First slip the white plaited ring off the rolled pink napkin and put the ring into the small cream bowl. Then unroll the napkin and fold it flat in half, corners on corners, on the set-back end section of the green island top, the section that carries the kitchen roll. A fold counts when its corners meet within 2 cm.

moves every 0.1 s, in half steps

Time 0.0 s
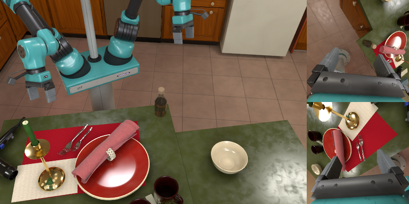C546 R393708448511589457416532544094 L536687523513592463444476421094

hold
L494502490498490506500
L482508476498476514500
L470514460496460522500
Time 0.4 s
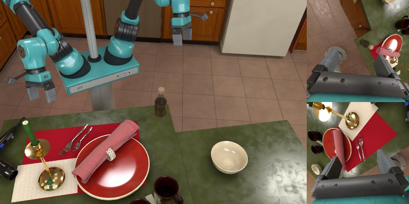C546 R393708448511589457416532544094 L533688520511592464456472415094

L463516448496446528500
L458518441496440530500
L457520440495438532500
L455520440497434532500
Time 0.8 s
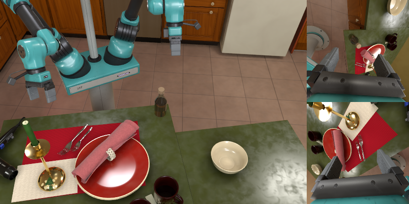C546 R393708448511589457416532544094 L524692507506593464507464407094

L458518441500436531500
L457518440500436531500
L457518440499434533500
L457518440500434531500
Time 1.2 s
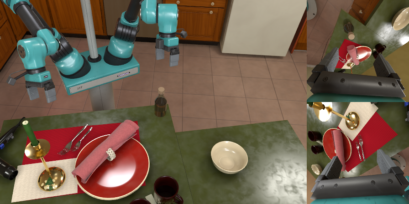C546 R393708448511589457416532544094 L514696494500594466558472423094

L457518440500436531500
L458520441502434532500
L458520443502434530500
L457522444502436530500
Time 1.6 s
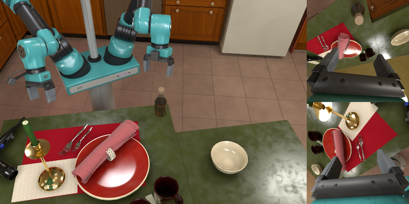C546 R393708448511589457416532544094 L505700481495594466592490461094

L459524445504436530500
L459526445506434531500
L459524447506434531500
L459526447506434529500
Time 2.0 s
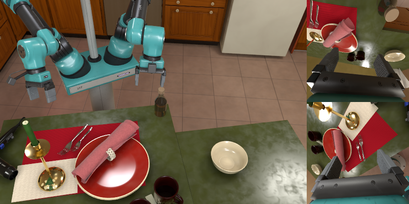C546 R393708448511589457416532544094 L496705469490594466598514511094

L460530449508436529500
L460532449508434529500
L462532452508434529500
L460534451510436530500
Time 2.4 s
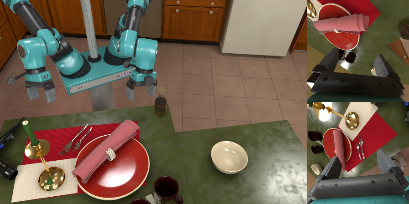C546 R393708448511589457416532544094 L487713458486593467576532557094

L462536452511436528497
L461536454513434529500
L461538454513434529500
L463540454513434529500
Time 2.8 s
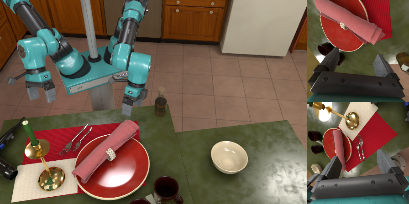C546 R393708448511589457416532544094 L478721447482593468531536588091

L462540458513436529500
L462542456515436529500
L460542456515436527500
L462540456515436527500
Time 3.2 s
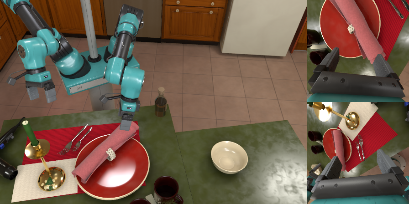C546 R393708448511589457416532544094 L470730437477592468477527594091

L462540458515436527497
L464540459515436527500
L462540458513438527500
L469534462512446524500
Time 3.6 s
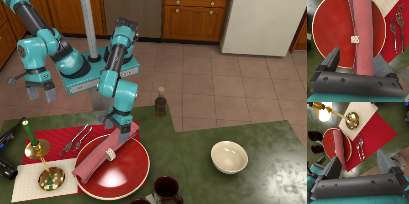C546 R393708448511589457416532544094 L462739428474591467433507574088

L476526473509460519500
L488514484505476512500
hold
hold
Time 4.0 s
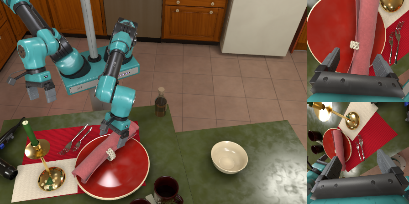C546 R393708448511589457416532544094 L459741425472590466423500563088

L500500500
L500502500500500500497
L493516494500500500497
L486536484500500500496
L481554480
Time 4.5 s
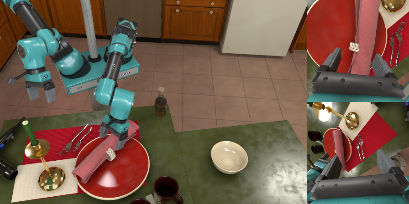C546 R393708448511589457416532544094 L458745423472590466423500563084

L481558480
L486554484
L493546490
L497542495
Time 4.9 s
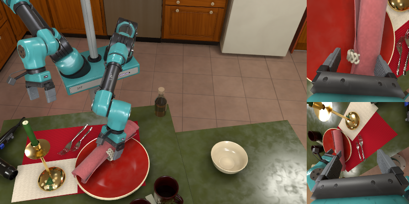C546 R393708448511589457416532544094 L455757420472590466423500563084

L498542499
L500528500
L500512500
hold
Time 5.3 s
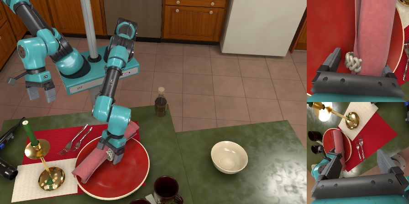C546 R393708448511589457416532544094 L455763420472590466423500563084

L500500500501500498493
hold
L500500500500500500493
L500500500500500500493
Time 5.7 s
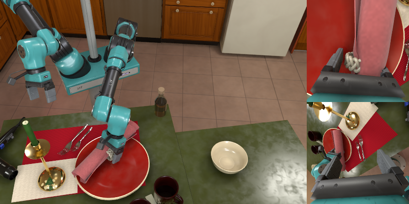C546 R393708448511589457416532544094 L455763420472590466423500563073

L500500500500500500493
L500500500500500500493
L500500500500500500493
L500500500500500500493
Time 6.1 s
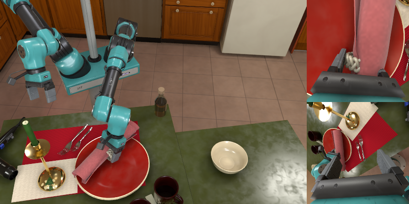C546 R393708448511589457416532544094 L455763420472590466423500563059

L500500500500500500493
hold
hold
L500500500500500500493
L500500500500500500504
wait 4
R506494500493496496500 L501474502
R513486499485494494494 L501446504
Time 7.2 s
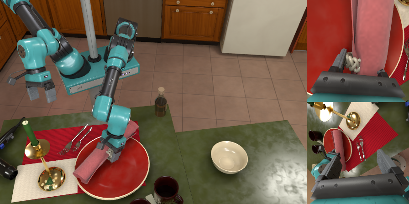C546 R394708447513588455416534542094 L455761420472590466423500563057

R517478499478490490500 L502430507
R521474498473486486494 L504434509
R525470501471484484500 L506432514
R527470501474484482495 L509430521498504501500
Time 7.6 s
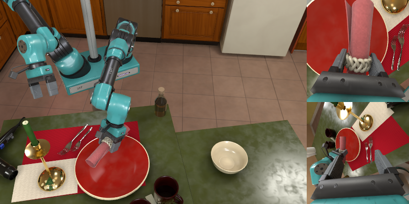C546 R398702447525576441417548527083 L455746422473590466423500563057

R529468502474482480500 L512428530497510503500
R529468502474480480495 L514424537496516505500
R529468502477478479500 L517424544496518507500
R528466504477478479495 L518428547496518507500
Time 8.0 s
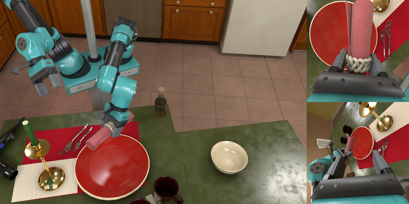C546 R404695447545559433423563504073 L459729430466588466430500571057

R528466504479476480500 L518428547498518508500
R530466504481474478495 L518426547498518508500
R530466504485472479500 L520428547496518505500
R529468506487470480496 L519428549496518505500
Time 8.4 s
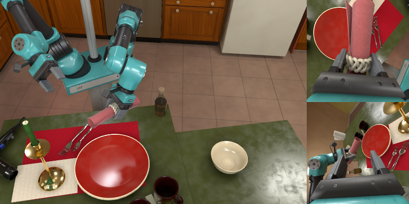C546 R411687448565541436435574481063 L463714441457585469440499580057

R529468506489468480500 L520428547496518507500
R529466508490468483495 L520426547496518507500
R529468508492466485500 L519426549496516507500
R526468509492466485495 L518428547496516505500
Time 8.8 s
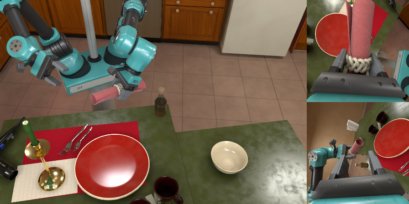C546 R417680450584526452453579461054 L467697452449582472451499587057

R525470507493466488500 L518430547498518506500
R524468509494464490495 L519428549498518508500
R524472509496462493500 L520428547496518507500
R524472509495462495496 L519430545496516505500
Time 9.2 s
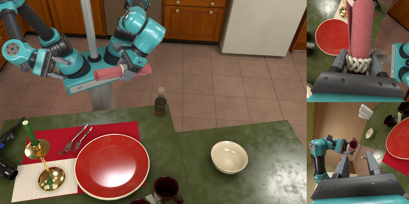C546 R423673452595518476472580447044 L471681462442579478463500593057

R524474509496462499500 L516442538496514505500
R522474510496464501495 L512456530499512504500
R520474510495464503500 L506476516499506502500
R519476507495464505497 L499494504
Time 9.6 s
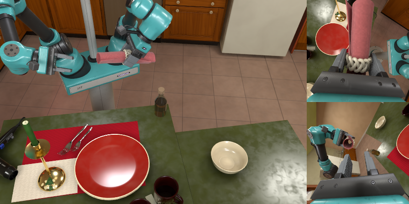C546 R428667454598518503488578438035 L474672469439577481471500596057

R519476507495464505500
R517480507496468507500
R513486506496476507500
R507490504496484505500
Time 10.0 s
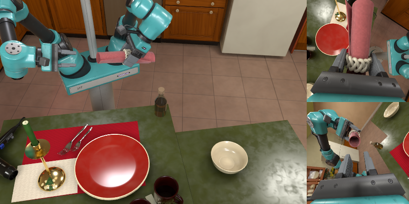C546 R431663456594523525499575434032 L474672469439577481471500596057

R503494503
R502498501500498500497
R500500500500500500497
R500500500500500500500
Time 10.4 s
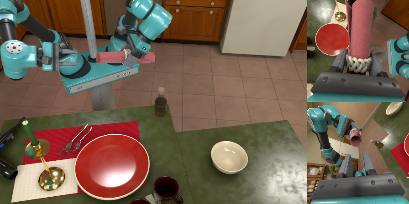C546 R432662456593525528500574433029 L474672469439577481471500596057

hold
hold
hold
R520492487497494503500
R542484474492490506496
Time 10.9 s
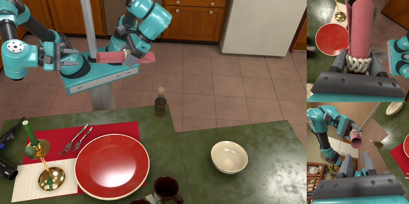C546 R435661454592527530501573432029 L474672469439577481471500596057

R562482463490486507500
R567478463487484509496
R565486468489486509500
R557492483490488507500 L500498500
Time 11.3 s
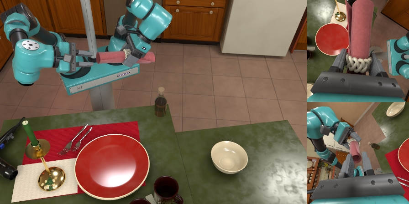C546 R449657447586536537504567426024 L474672469439577481471500596057

R551502496492490506500
R547508503494492507500
R543510508495492505500
R539510509495492505500
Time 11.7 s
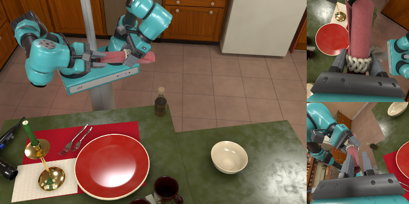C546 R459659448581542541506563423024 L474672469439577481471500596057

R523506506
R506502502498498499500
hold
R500502500
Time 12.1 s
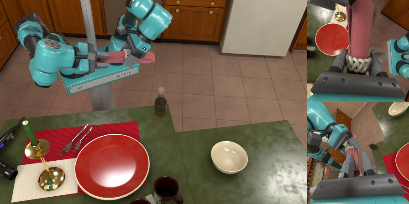C546 R461659449580543542508562422024 L474672469439577481471500596057

hold
hold
R498506506
R499514512
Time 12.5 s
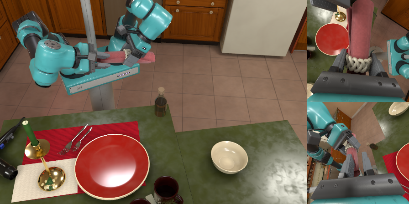C546 R461660450580542542508562422024 L474672469439577481471500596057

R498516514
R498514514499502502500
R500508508
R499502504
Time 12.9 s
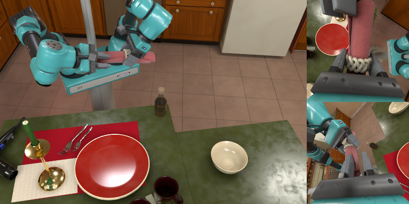C546 R461663452580543541506562422024 L474672469439577481471500596057

R500502500
R500500500500500500476
hold
hold
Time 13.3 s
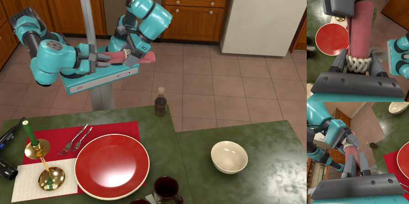C546 R461663452580543541506562422010 L474672469439577481471500596057

hold
hold
hold
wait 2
R492498498 L515504504
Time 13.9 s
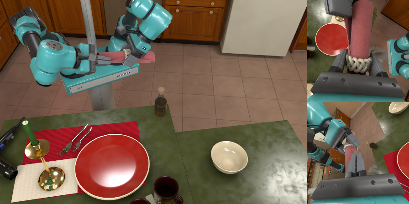C546 R461663452580543541506562422002 L474672469439577481471500596057

R487498496 L532508511
R483496493 L540508513
R483496493 L540508513
R485496494 L538508513
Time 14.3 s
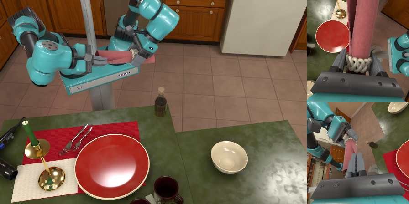C546 R457662451580543541506562422002 L481674471439577481471500596057

R485496496 L538508513
R483496495 L538510513
R483496495 L538508513
R485496494 L538508513
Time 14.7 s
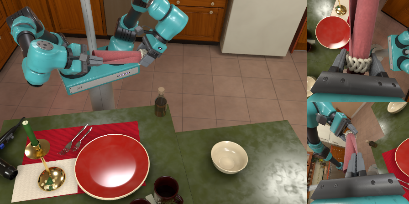C546 R454661450581543541506562422002 L489676474439577481471500596057

R485496494 L538508513
R485498494 L536508512
R485496496 L538510513
R485496496 L538510513
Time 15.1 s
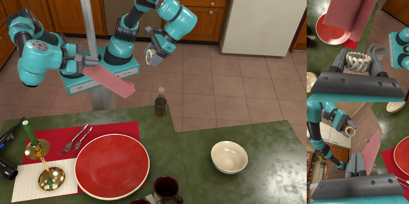C546 R451661449580543541506562422002 L498678477439577481471500596057

R485496496 L537508510
R485496494 L537510508
R485496494 L538512504
L543518493498490501500
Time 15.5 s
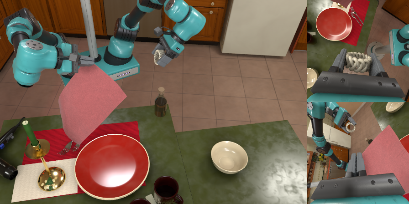C546 R447660447580543541506562422002 L506680479439577481471500596057

R498500499502498501500 L547524480497480503500
L559530467495472503500
R500500500500500500500 L566538456493466502500
L574540452493462504500
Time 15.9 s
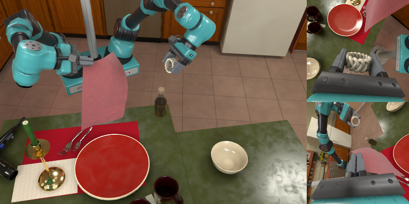C546 R447660447580543542507563422002 L519686472442574467453503588057

R500500500 L574540450493462504500
L572540452493462504500
L572540452493462504500
L567542452493462502500
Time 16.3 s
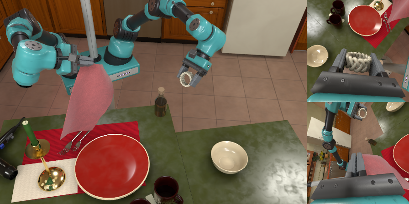C546 R447660447580543541507562422002 L535695461452570447429504571057

L565542454493462502500
L562544455493462504500
L559546458493464504500
L560552457493462504500
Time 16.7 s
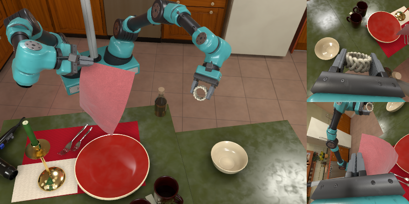C546 R447660447580543541507562422002 L549705452467566432412505548057

L561560453493462504500
L559568452493462502500
L553570452493462502500
L548572455493462504500
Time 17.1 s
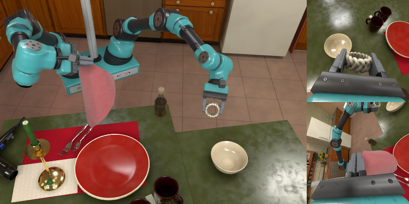C546 R447660447580543541507562422002 L562719441486561422402504521057

L543574458493462504500
L540574459493462504500
L538572461495464503500
L531558469495470503500
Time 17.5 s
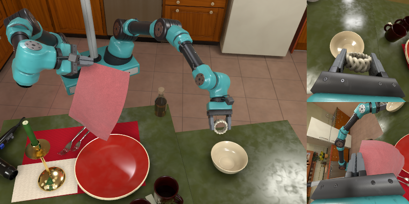C546 R447660447580543541507562422002 L571735432506558419400501494057

L521540477496480501500
L510522486498488501500
hold
hold
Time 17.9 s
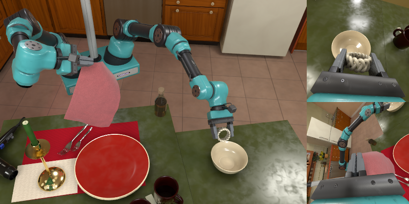C546 R447660447580543541507563422002 L574741429513556418401500483057

hold
hold
L500500500
hold
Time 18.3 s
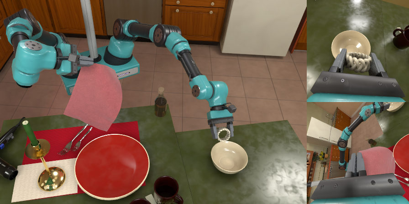C546 R447660447580543541507563422002 L574741429513556418401500484057

hold
hold
hold
hold
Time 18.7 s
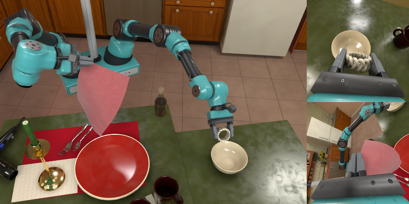C546 R447660447580543541507563422002 L574741429513556418401500484057

hold
hold
hold
hold
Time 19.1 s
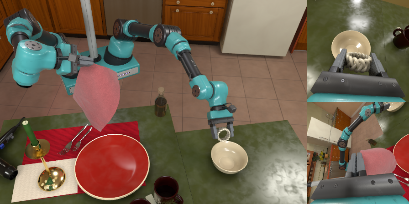C546 R447660447580543541507563422002 L574741429513556418401500484057

hold
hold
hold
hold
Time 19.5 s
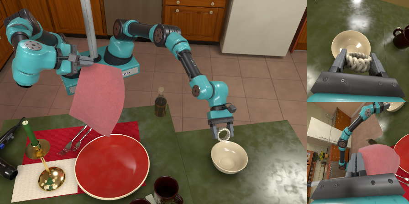C546 R447660447580543541507563422002 L574741429513556418401500484057

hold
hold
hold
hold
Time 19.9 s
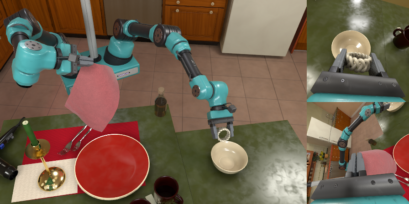C546 R447660447580543541507563422002 L574741429513556418401500484057

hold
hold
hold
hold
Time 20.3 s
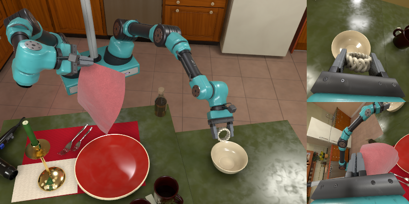C546 R447660447580543541507563422002 L574741429513556418401500484057

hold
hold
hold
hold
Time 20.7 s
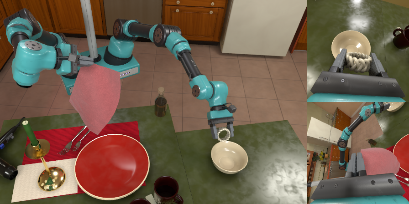C546 R447660447580543541507563422002 L574741429513556418401500484057

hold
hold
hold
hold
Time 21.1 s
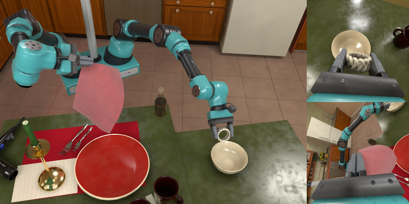C546 R447660447580543541507563422002 L574741429513556418401500484057

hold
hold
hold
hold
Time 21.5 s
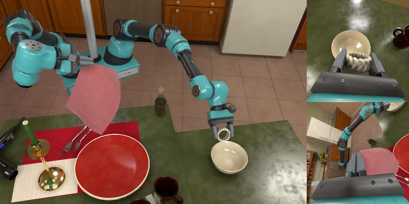C546 R447660447580543541507563422002 L574741429513556418401500484057

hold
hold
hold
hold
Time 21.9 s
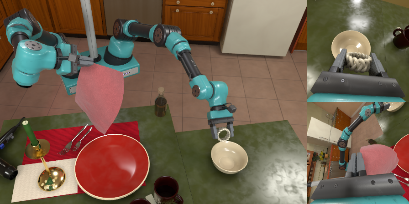C546 R447660447580543541507563422002 L574741429513556418401500484057

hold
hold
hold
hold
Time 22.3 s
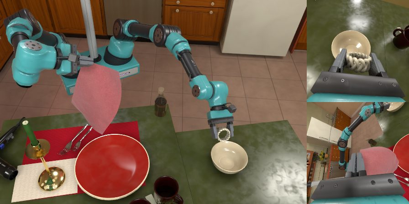C546 R447660447580543541507563422002 L574741429513556418401500484057

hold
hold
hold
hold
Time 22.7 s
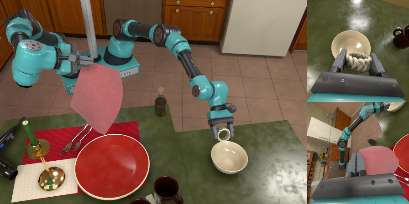C546 R447660447580543541507563422002 L574741429513556418401500484057

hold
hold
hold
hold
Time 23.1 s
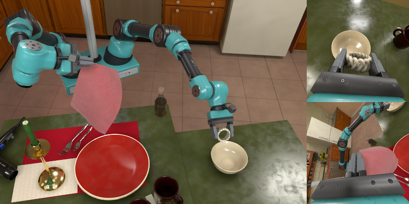C546 R447660447580543541507563422002 L574741429513556418401500484057

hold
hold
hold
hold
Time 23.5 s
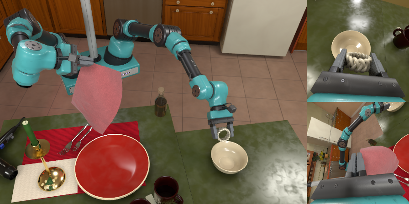C546 R447660447580543541507563422002 L574741429513556418401500484057

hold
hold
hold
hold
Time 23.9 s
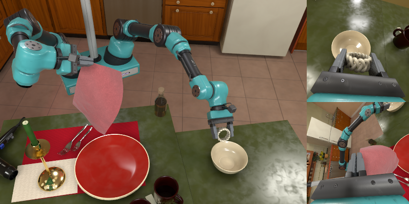C546 R447660447580543541507563422002 L574741429513556418401500484057

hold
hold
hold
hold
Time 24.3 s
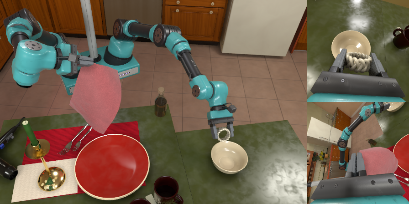C546 R447660447580543541507563422002 L574741429513556418401500484057

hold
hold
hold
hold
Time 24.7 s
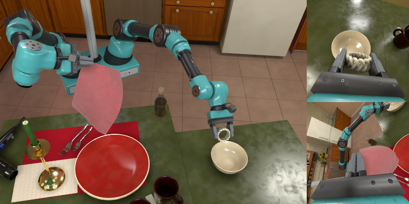C546 R447660447580543541507563422002 L574741429513556418401500484057

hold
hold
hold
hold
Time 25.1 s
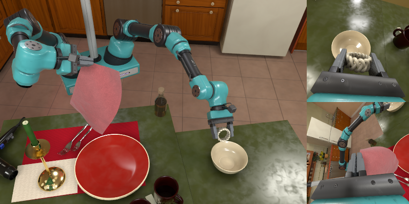C546 R447660447580543541507563422002 L574741429513556418401500484057

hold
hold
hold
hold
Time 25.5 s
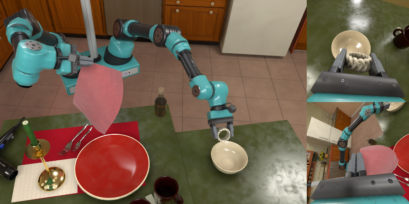C546 R447660447580543541507563422002 L574741429513556418401500484057

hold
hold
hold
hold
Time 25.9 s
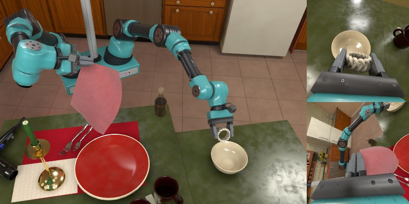C546 R447660447580543541507563422002 L574741429513556418401500484057

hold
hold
L510516486496498499500
L518532472494496498500
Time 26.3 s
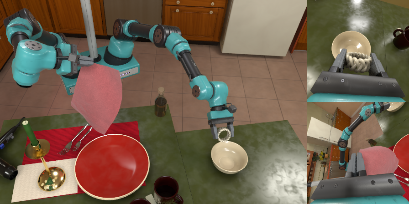C546 R447660447580543541507562422002 L575742428514555418401500483057

L519542468494496498500
R500500500 L516534473494496498500
L514534479496496499500
L511530484497498497500
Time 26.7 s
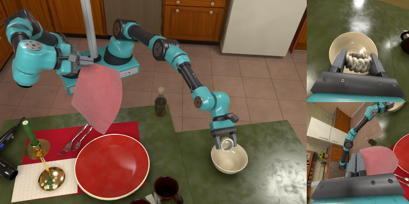C546 R447660447580543541507563422002 L579750422517552416402500480057

L508530488497498497500
L505528489496496499500
L504516495
L501506498
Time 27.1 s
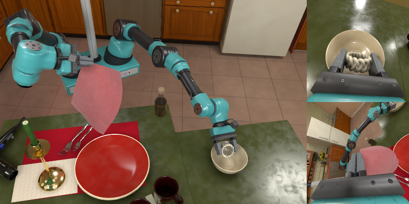C546 R447660447580543541507563422002 L580755420519550416402500478057

L500500500
hold
hold
hold
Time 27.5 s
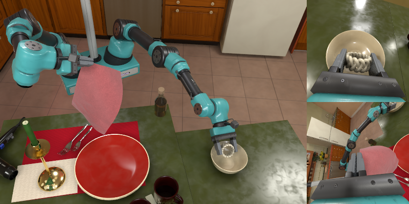C546 R447660447580543541507563422002 L580755420519550416402500478057

L500500500500500500511
hold
hold
hold
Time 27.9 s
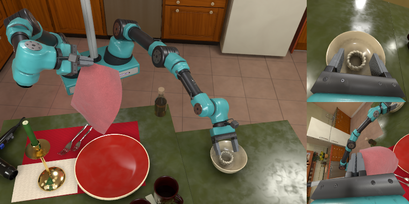C546 R447660447580543541507563422002 L580755420519550416402500478068

hold
hold
L494476513499502502500
L489452530501502502500
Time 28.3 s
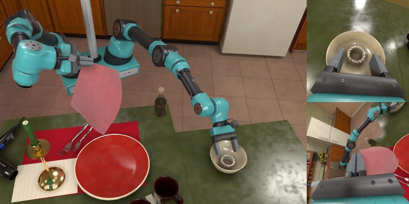C546 R447660447580543541507563422002 L579754421518550415402500479068

L484432541500500500500
L478434542501502496500
L468430541504512485500
L458438538512522472500
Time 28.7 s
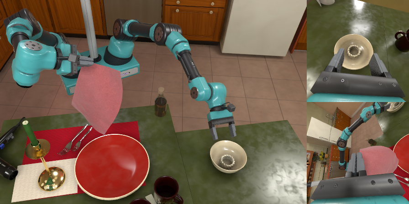C546 R447660447580543541507563422002 L574739430518550415402505483068

L452442532514528464500
L448442531515532463500
L446442531515534463500
L446442531513534462500
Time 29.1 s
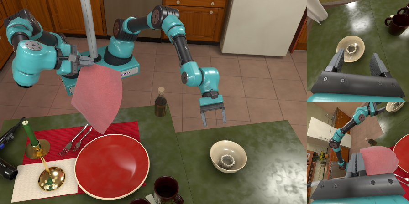C546 R447660447580543541507563422002 L563726437513555418406534508068

L448446531511532461500
L446444531509532461500
L446444531509534461500
L446444531509534461500
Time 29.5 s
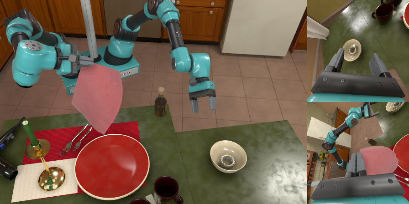C546 R447660447580543541507563422002 L551714444510558419426558532068

L448442531507534460500
L448444529506532462500
L446444531504532462500
L446444531505534460500
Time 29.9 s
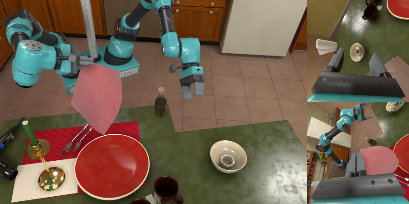C546 R447660447580543541507563422002 L539701451507559419457575551068

L448444529503532459500
L448444529503532461500
L448444529503532461500
L446442529501534459500
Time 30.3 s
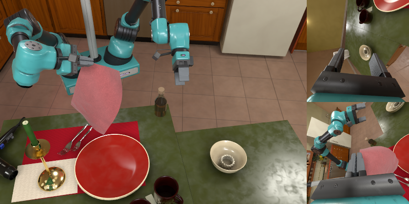C546 R447660447580543541507563422002 L527688458506559419496581559068

L449446527501532459500
L447448527501532459500
L447452525499532458500
L448458521499532460500
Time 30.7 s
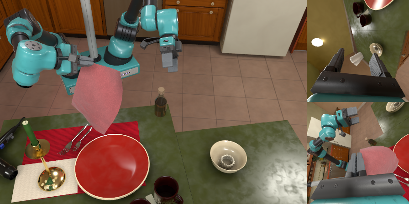C546 R447660447580543541507563422002 L516677464505557418536575555068

L447460520501532461500
L447462518501532459497
L444466515499530458500
L436466515499532460493
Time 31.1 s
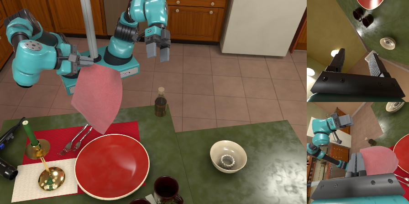C546 R447660447580543541507563422002 L504669468503556417570558542065

L428468513499534460494
L423476509499532460493
L420484503501532461500
L423488499501532461495
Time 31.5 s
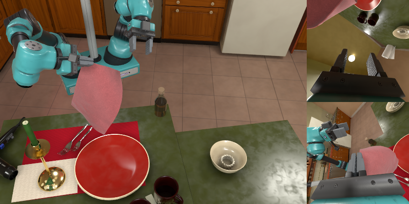C546 R447660447580543541507562422002 L487663470499556417592533521053

L422496497501532459500
L422500497501532459494
L423502493501532461500
L427500494500530463500
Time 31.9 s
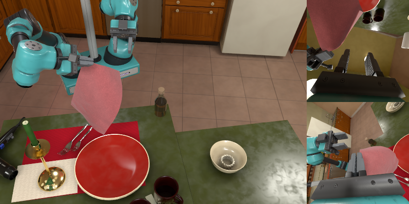C546 R447660447580543541507563422002 L470663469497557418600502498042

L441500496498524468500
L459500497498518479500
L478500496499510489500
L492500500501504496497
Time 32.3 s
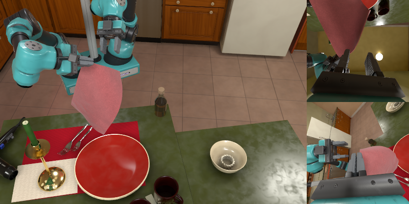C546 R447660447580543541507563422002 L460662468496557418597484484042

L500500500
hold
hold
hold
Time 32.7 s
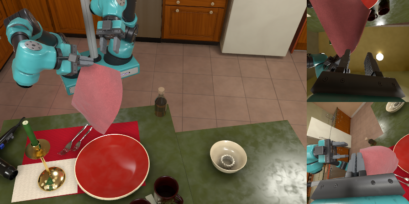C546 R447660447580543541507563422002 L460662468496557418597484483039

L497512482502502494497
L493522467505506489493
L492528456506508485500
L493524459506508485500
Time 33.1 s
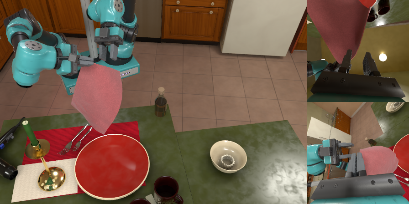C546 R447660447580543541507562422002 L459667461497560420595476478032

L493524465505506489500
L497518474502504492500
L498514477
L500516479
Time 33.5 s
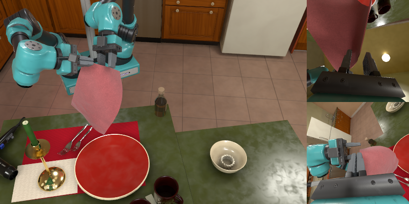C546 R447660447580543541507562422002 L458671455498562422593472475032

L500516479
L501514482
L499510487
hold
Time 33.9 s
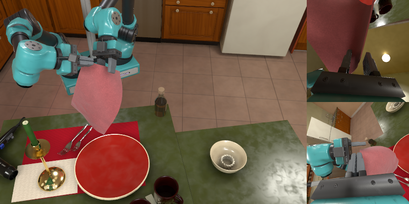C546 R447660447580543541507563422002 L458674452498562422593472475032

hold
L499500502500500500493
hold
L500500500500500500493
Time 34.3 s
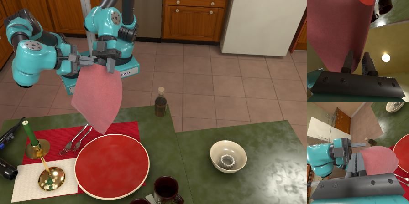C546 R447660447580543541507563422002 L458674452498562422593472475022

L502500501500500500493
L502500501500500500493
L500500500500500500493
L500500500500500500494
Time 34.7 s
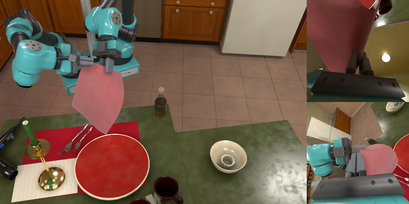C546 R447660447580543541507563422002 L458674452498562422593472475007

L500500500
L500500500500500500497
hold
hold
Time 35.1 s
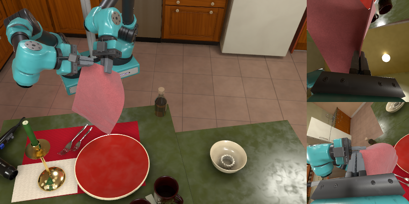C546 R447660447580543541507563422002 L458674452498562422593472475002

hold
L500500500500498500497
hold
L500500500500500500500
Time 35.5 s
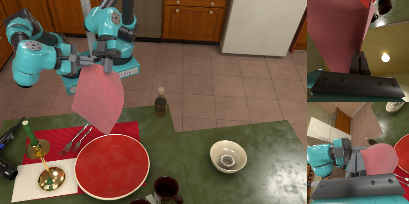C546 R447660447580543541507563422002 L458674452499562422593472476002

L500500500500500500504
hold
hold
hold
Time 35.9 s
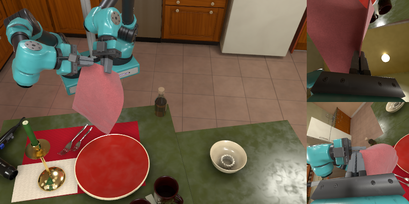C546 R447660447580543541507563422002 L458674452499562422593472476002

hold
hold
hold
hold
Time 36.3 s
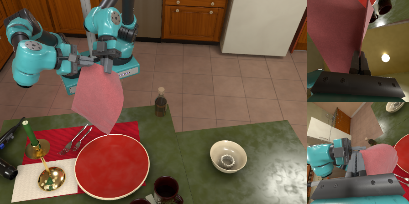C546 R447660447580543541507563422002 L458674452499562422593472476002

hold
R500500500500500500518 L500500500500500500490
hold
hold
hold
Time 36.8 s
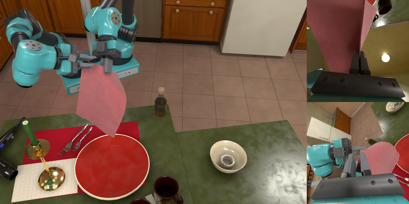C546 R447660447580543541507562422020 L458674452499562422593472476002

hold
hold
hold
R487492494
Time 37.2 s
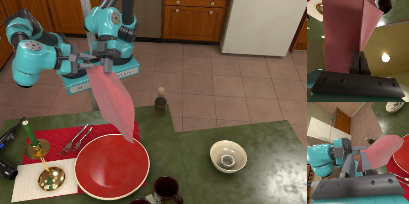C546 R447660447580543541507563422020 L458674452499562422593472476002

R469484485
R447476481 L511500499501504496500
R431472487 L525500499501510488500
R420472503 L537500500502514480500
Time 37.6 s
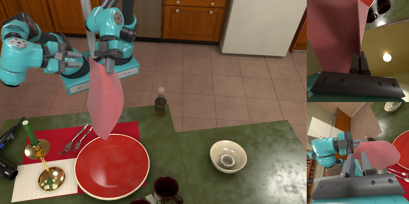C546 R436655444580543541507562422020 L461674452498563422591468472002

R417480521 L546500500503518474500
R421484530 L552500500504520470500
R423486530 L556502499505520468500
R437488526 L556502499504522470500
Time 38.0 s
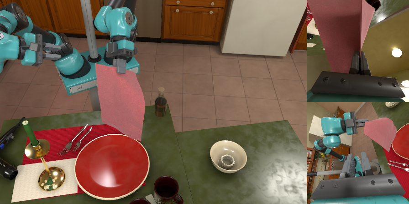C546 R418651449580543541507562422020 L472674452501565424577451459002

R453492520 L556502499504522470500
R471496513 L556502501502520469500
R488498505 L556500501503520468500
L558500502505522468500
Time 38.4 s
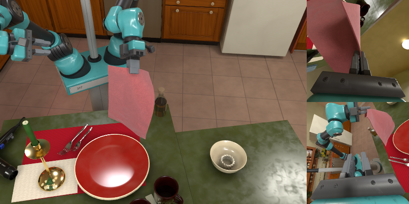C546 R411650452580543541507562422020 L484674452504566425556436447002

L558502502504522470500
L557504504502520469500
L558502508503520468500
L559502510505522468500
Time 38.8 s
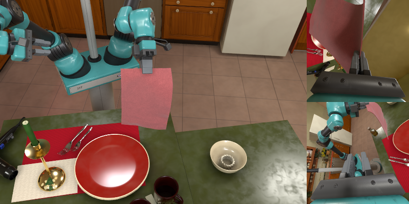C546 R411650452580543541507562422020 L497675453508567426530428438002

L561502511504522470500
L568504515502512478500
L581504521501500490500
L590506527499494496500
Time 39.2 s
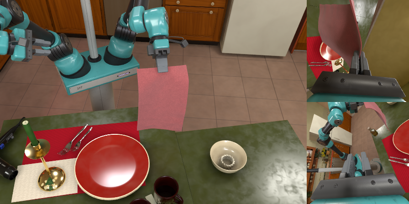C546 R411650452580543541507562422020 L512676456512567427512426434002

L593506532499492498500
L590508535500492500500
L591508540500492500500
L588508541498492499500
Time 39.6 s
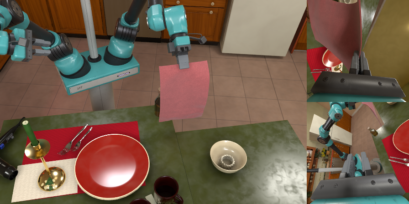C546 R411650452580543541507562422020 L533677464517566427516425435002

L589508539498492499500
L590510542500492500500
L586512541500492500500
L590514542499490498500
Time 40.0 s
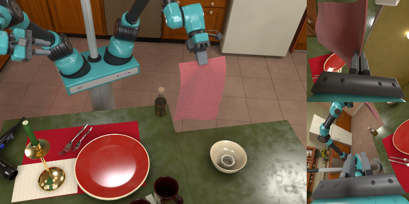C546 R411650452580543541507562422020 L552680473522566428519425437002

L589516539498490499500
L579518537500492500500
L566520531500494500500
R498500499 L560522529500494500500
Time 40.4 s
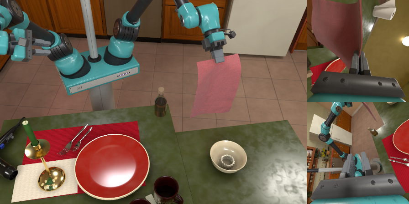C546 R411650452580543541507562422020 L570684481526565429523424439002

L559524527501494498500
L555526526501494498500
L553528525498494499500
L555530526498494499500
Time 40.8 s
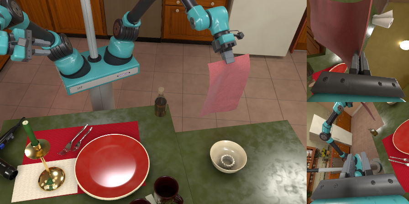C546 R411650452580543541507562422020 L582689487530565430525424440002

L553532525500494500500
L551534525500494500500
L553534525500494500500
L548530522500496500500
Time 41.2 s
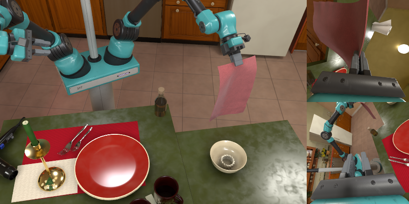C546 R411650452580543541507562422020 L594697493532565431528424441002

L544528521498496499500
L529520514
L513510506500498500500
R500500500 L502500501
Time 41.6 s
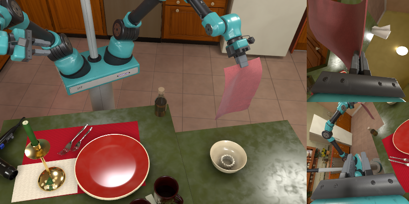C546 R411650452580543541507562422020 L600701496534564431529424442002

hold
hold
hold
hold
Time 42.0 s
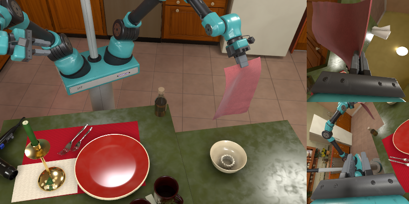C546 R411650452580543541507562422020 L600701496534565432529424442002

hold
hold
hold
hold
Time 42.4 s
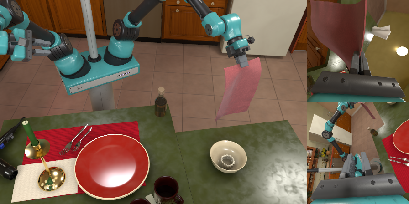C546 R411650452580543541507562422020 L600701496534565432529424442002

hold
hold
hold
hold
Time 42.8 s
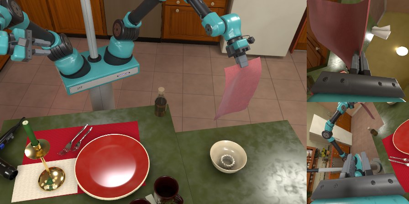C546 R411650452580543541507562422020 L600701496534565432529424442002

hold
hold
hold
hold
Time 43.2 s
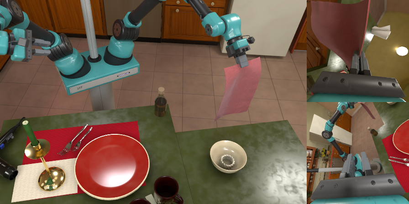C546 R411650452580543541507562422020 L600701496534565432529424442002

hold
hold
hold
L515498483493504496500
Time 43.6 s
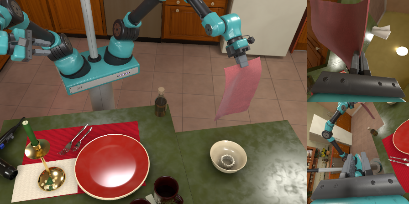C546 R411650452580543541507562422020 L600701496534565432529424442002

L529496464485508494500
L538496453481510493500
L539492449479510492500
L540492445479510492500
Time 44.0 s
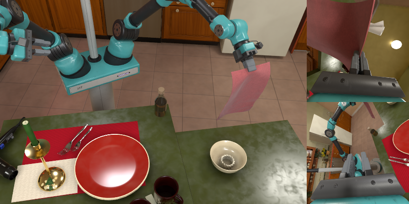C546 R411650452580543541507562422020 L608700486532553422521415451002

L540492447480510490500
L536494446478508490500
L530492446477506492500
L526490445477502492500
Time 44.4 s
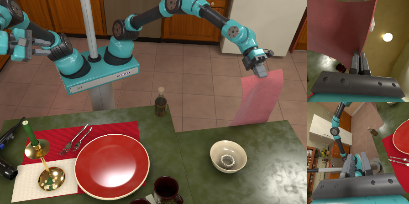C546 R411650452580543541507562422020 L616698474530538413512408464002

L524490444477500492500
L520490443477500494500
L519494445479500494500
L518492451481500493500
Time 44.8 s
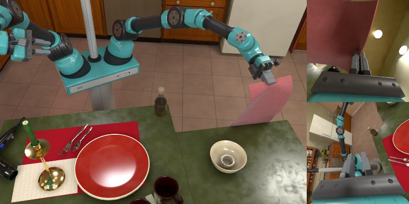C546 R411650452580543541507562422020 L620696462531522408507402479002

L514494458483500493500
L506496477
L502500492496500499500
hold
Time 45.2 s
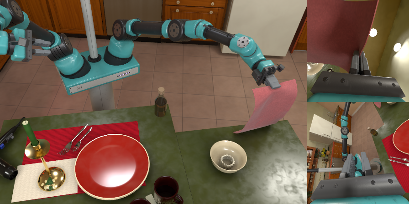C546 R411650452580543541507562422020 L622695456532514406504401487002

hold
L500498500
hold
hold
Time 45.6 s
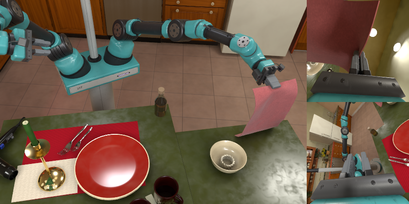C546 R411650452580543541507562422020 L622695456532514406504401487002

hold
hold
hold
hold
hold
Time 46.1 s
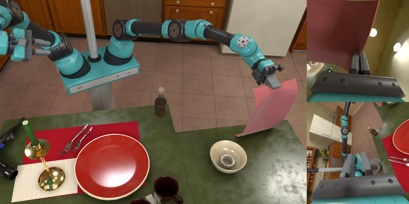C546 R411650452580543541507562422020 L622695456532514406504401487002

L502524492
L504550487
L505564483
L505562483
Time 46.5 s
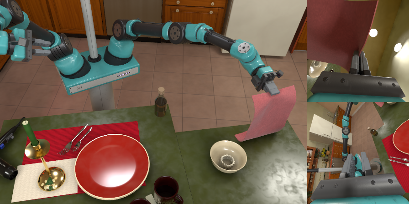C546 R411650452580543541507562422020 L623704454532514406504401487002

L507566483499500502500
L506568487501500502500
L505574489504500501500
L503574490506500502500
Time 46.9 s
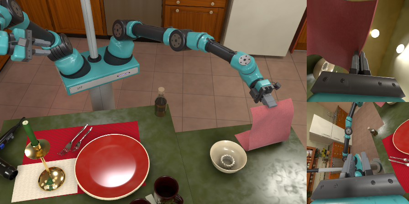C546 R411650452580543541507562422020 L624719451532516406505401485002

L502576492508500502500
L500576494508500502500
L501576496510500503500
L501576498511500505500
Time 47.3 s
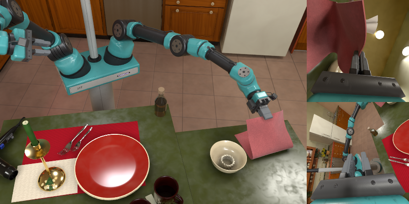C546 R411650452580543541507562422020 L624736449531522408507402479002

L499574504515500506500
L497570510521500506500
L496564513525500507500
L492564514524500509500
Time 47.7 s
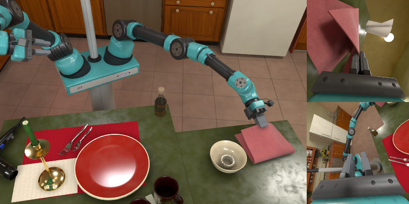C546 R411650452580543541507562422020 L624751451530537412512407465002

L494558515523498508500
L496546513519498505500
L496526507512500503500
hold
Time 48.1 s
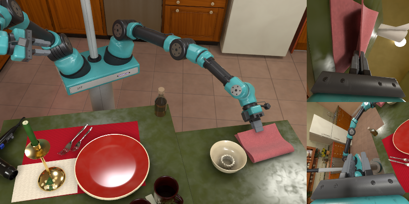C546 R411650452580543541507562422020 L623761453528549418516413453002

hold
L500500500
hold
hold
hold
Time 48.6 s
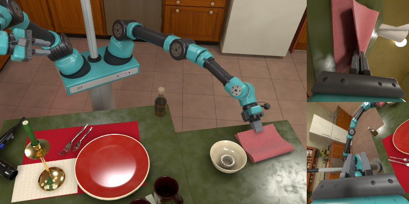C546 R411650452580543541507562422020 L623761453528550418516413453002

L500506506506500502500
L499512510513500504500
L497516512517500505500
L496518513517500507500
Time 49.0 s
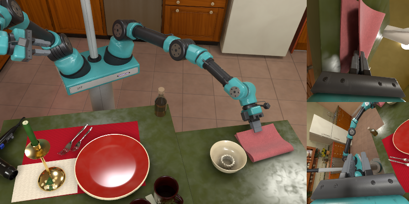C546 R411650452580543541507562422020 L622764456526558423519419445002

L498516514515500506500
L499512510513500504500
L499506504
hold
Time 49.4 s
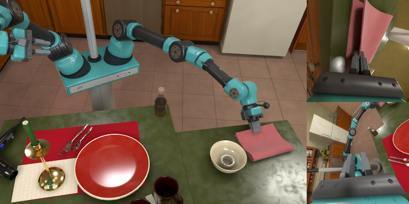C546 R411650452580543541507562422020 L622766457525564428521423439002

hold
L500498500500500500513
L500496500
L498496499
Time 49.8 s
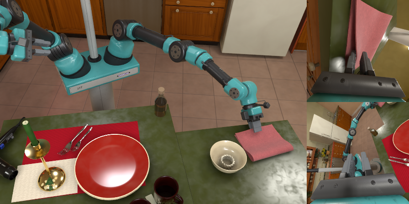C546 R411650452580543541507562422020 L622766457525564428521423439015

L498498501
L496496513
L492494527
L490494535
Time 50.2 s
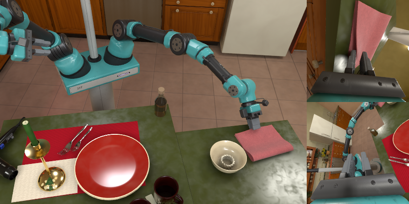C546 R411650452580543541507562422020 L621765461525564427521423439015

L488496534
L489494532
L489494530
L495498519
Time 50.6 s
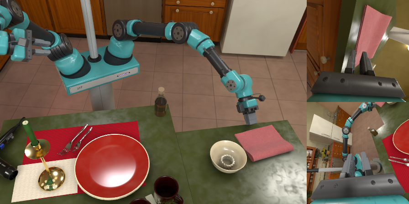C546 R411650452580543541507562422020 L619764468525564427521423439015

hold
hold
hold
R500500500500500500540 L493480517503502503505
R500500500500500500540 L488456536505502504520
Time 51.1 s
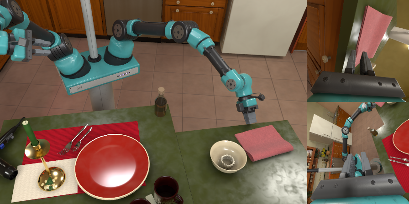C546 R411650452580543541507562422021 L618763469524565428521424438017

R500500500500500500540 L484436550506500502500
R500500500500500500540 L480432557508500502533
R499500502500500500540 L480424563510500503500
R500500500500500500540 L480424563510500503538
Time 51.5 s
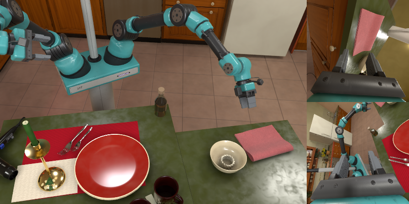C546 R411650452580543541507562422057 L614747482523569432522428434053

R501500498500500500537 L479426561509500505500
R500500500 L481430559509500505532
L485442548
L488458534504502501500
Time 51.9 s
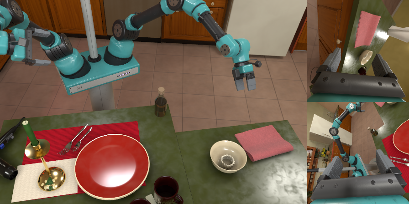C546 R411650452580543541507562422093 L610732495522573436524432431089

L495478517504502501500
L498492506
hold
hold
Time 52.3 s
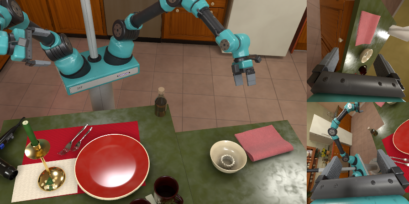C546 R411650452580543541507562422094 L609729497521575437524433429094

hold
hold
hold
hold
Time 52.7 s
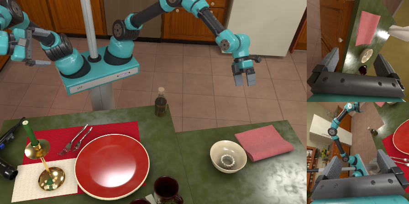C546 R411650452580543541507562422094 L609729497521575437524433429094

hold
hold
hold
hold
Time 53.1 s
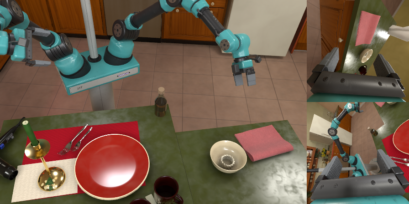C546 R411650452580543541507562422094 L609729497521575437524433429094

done
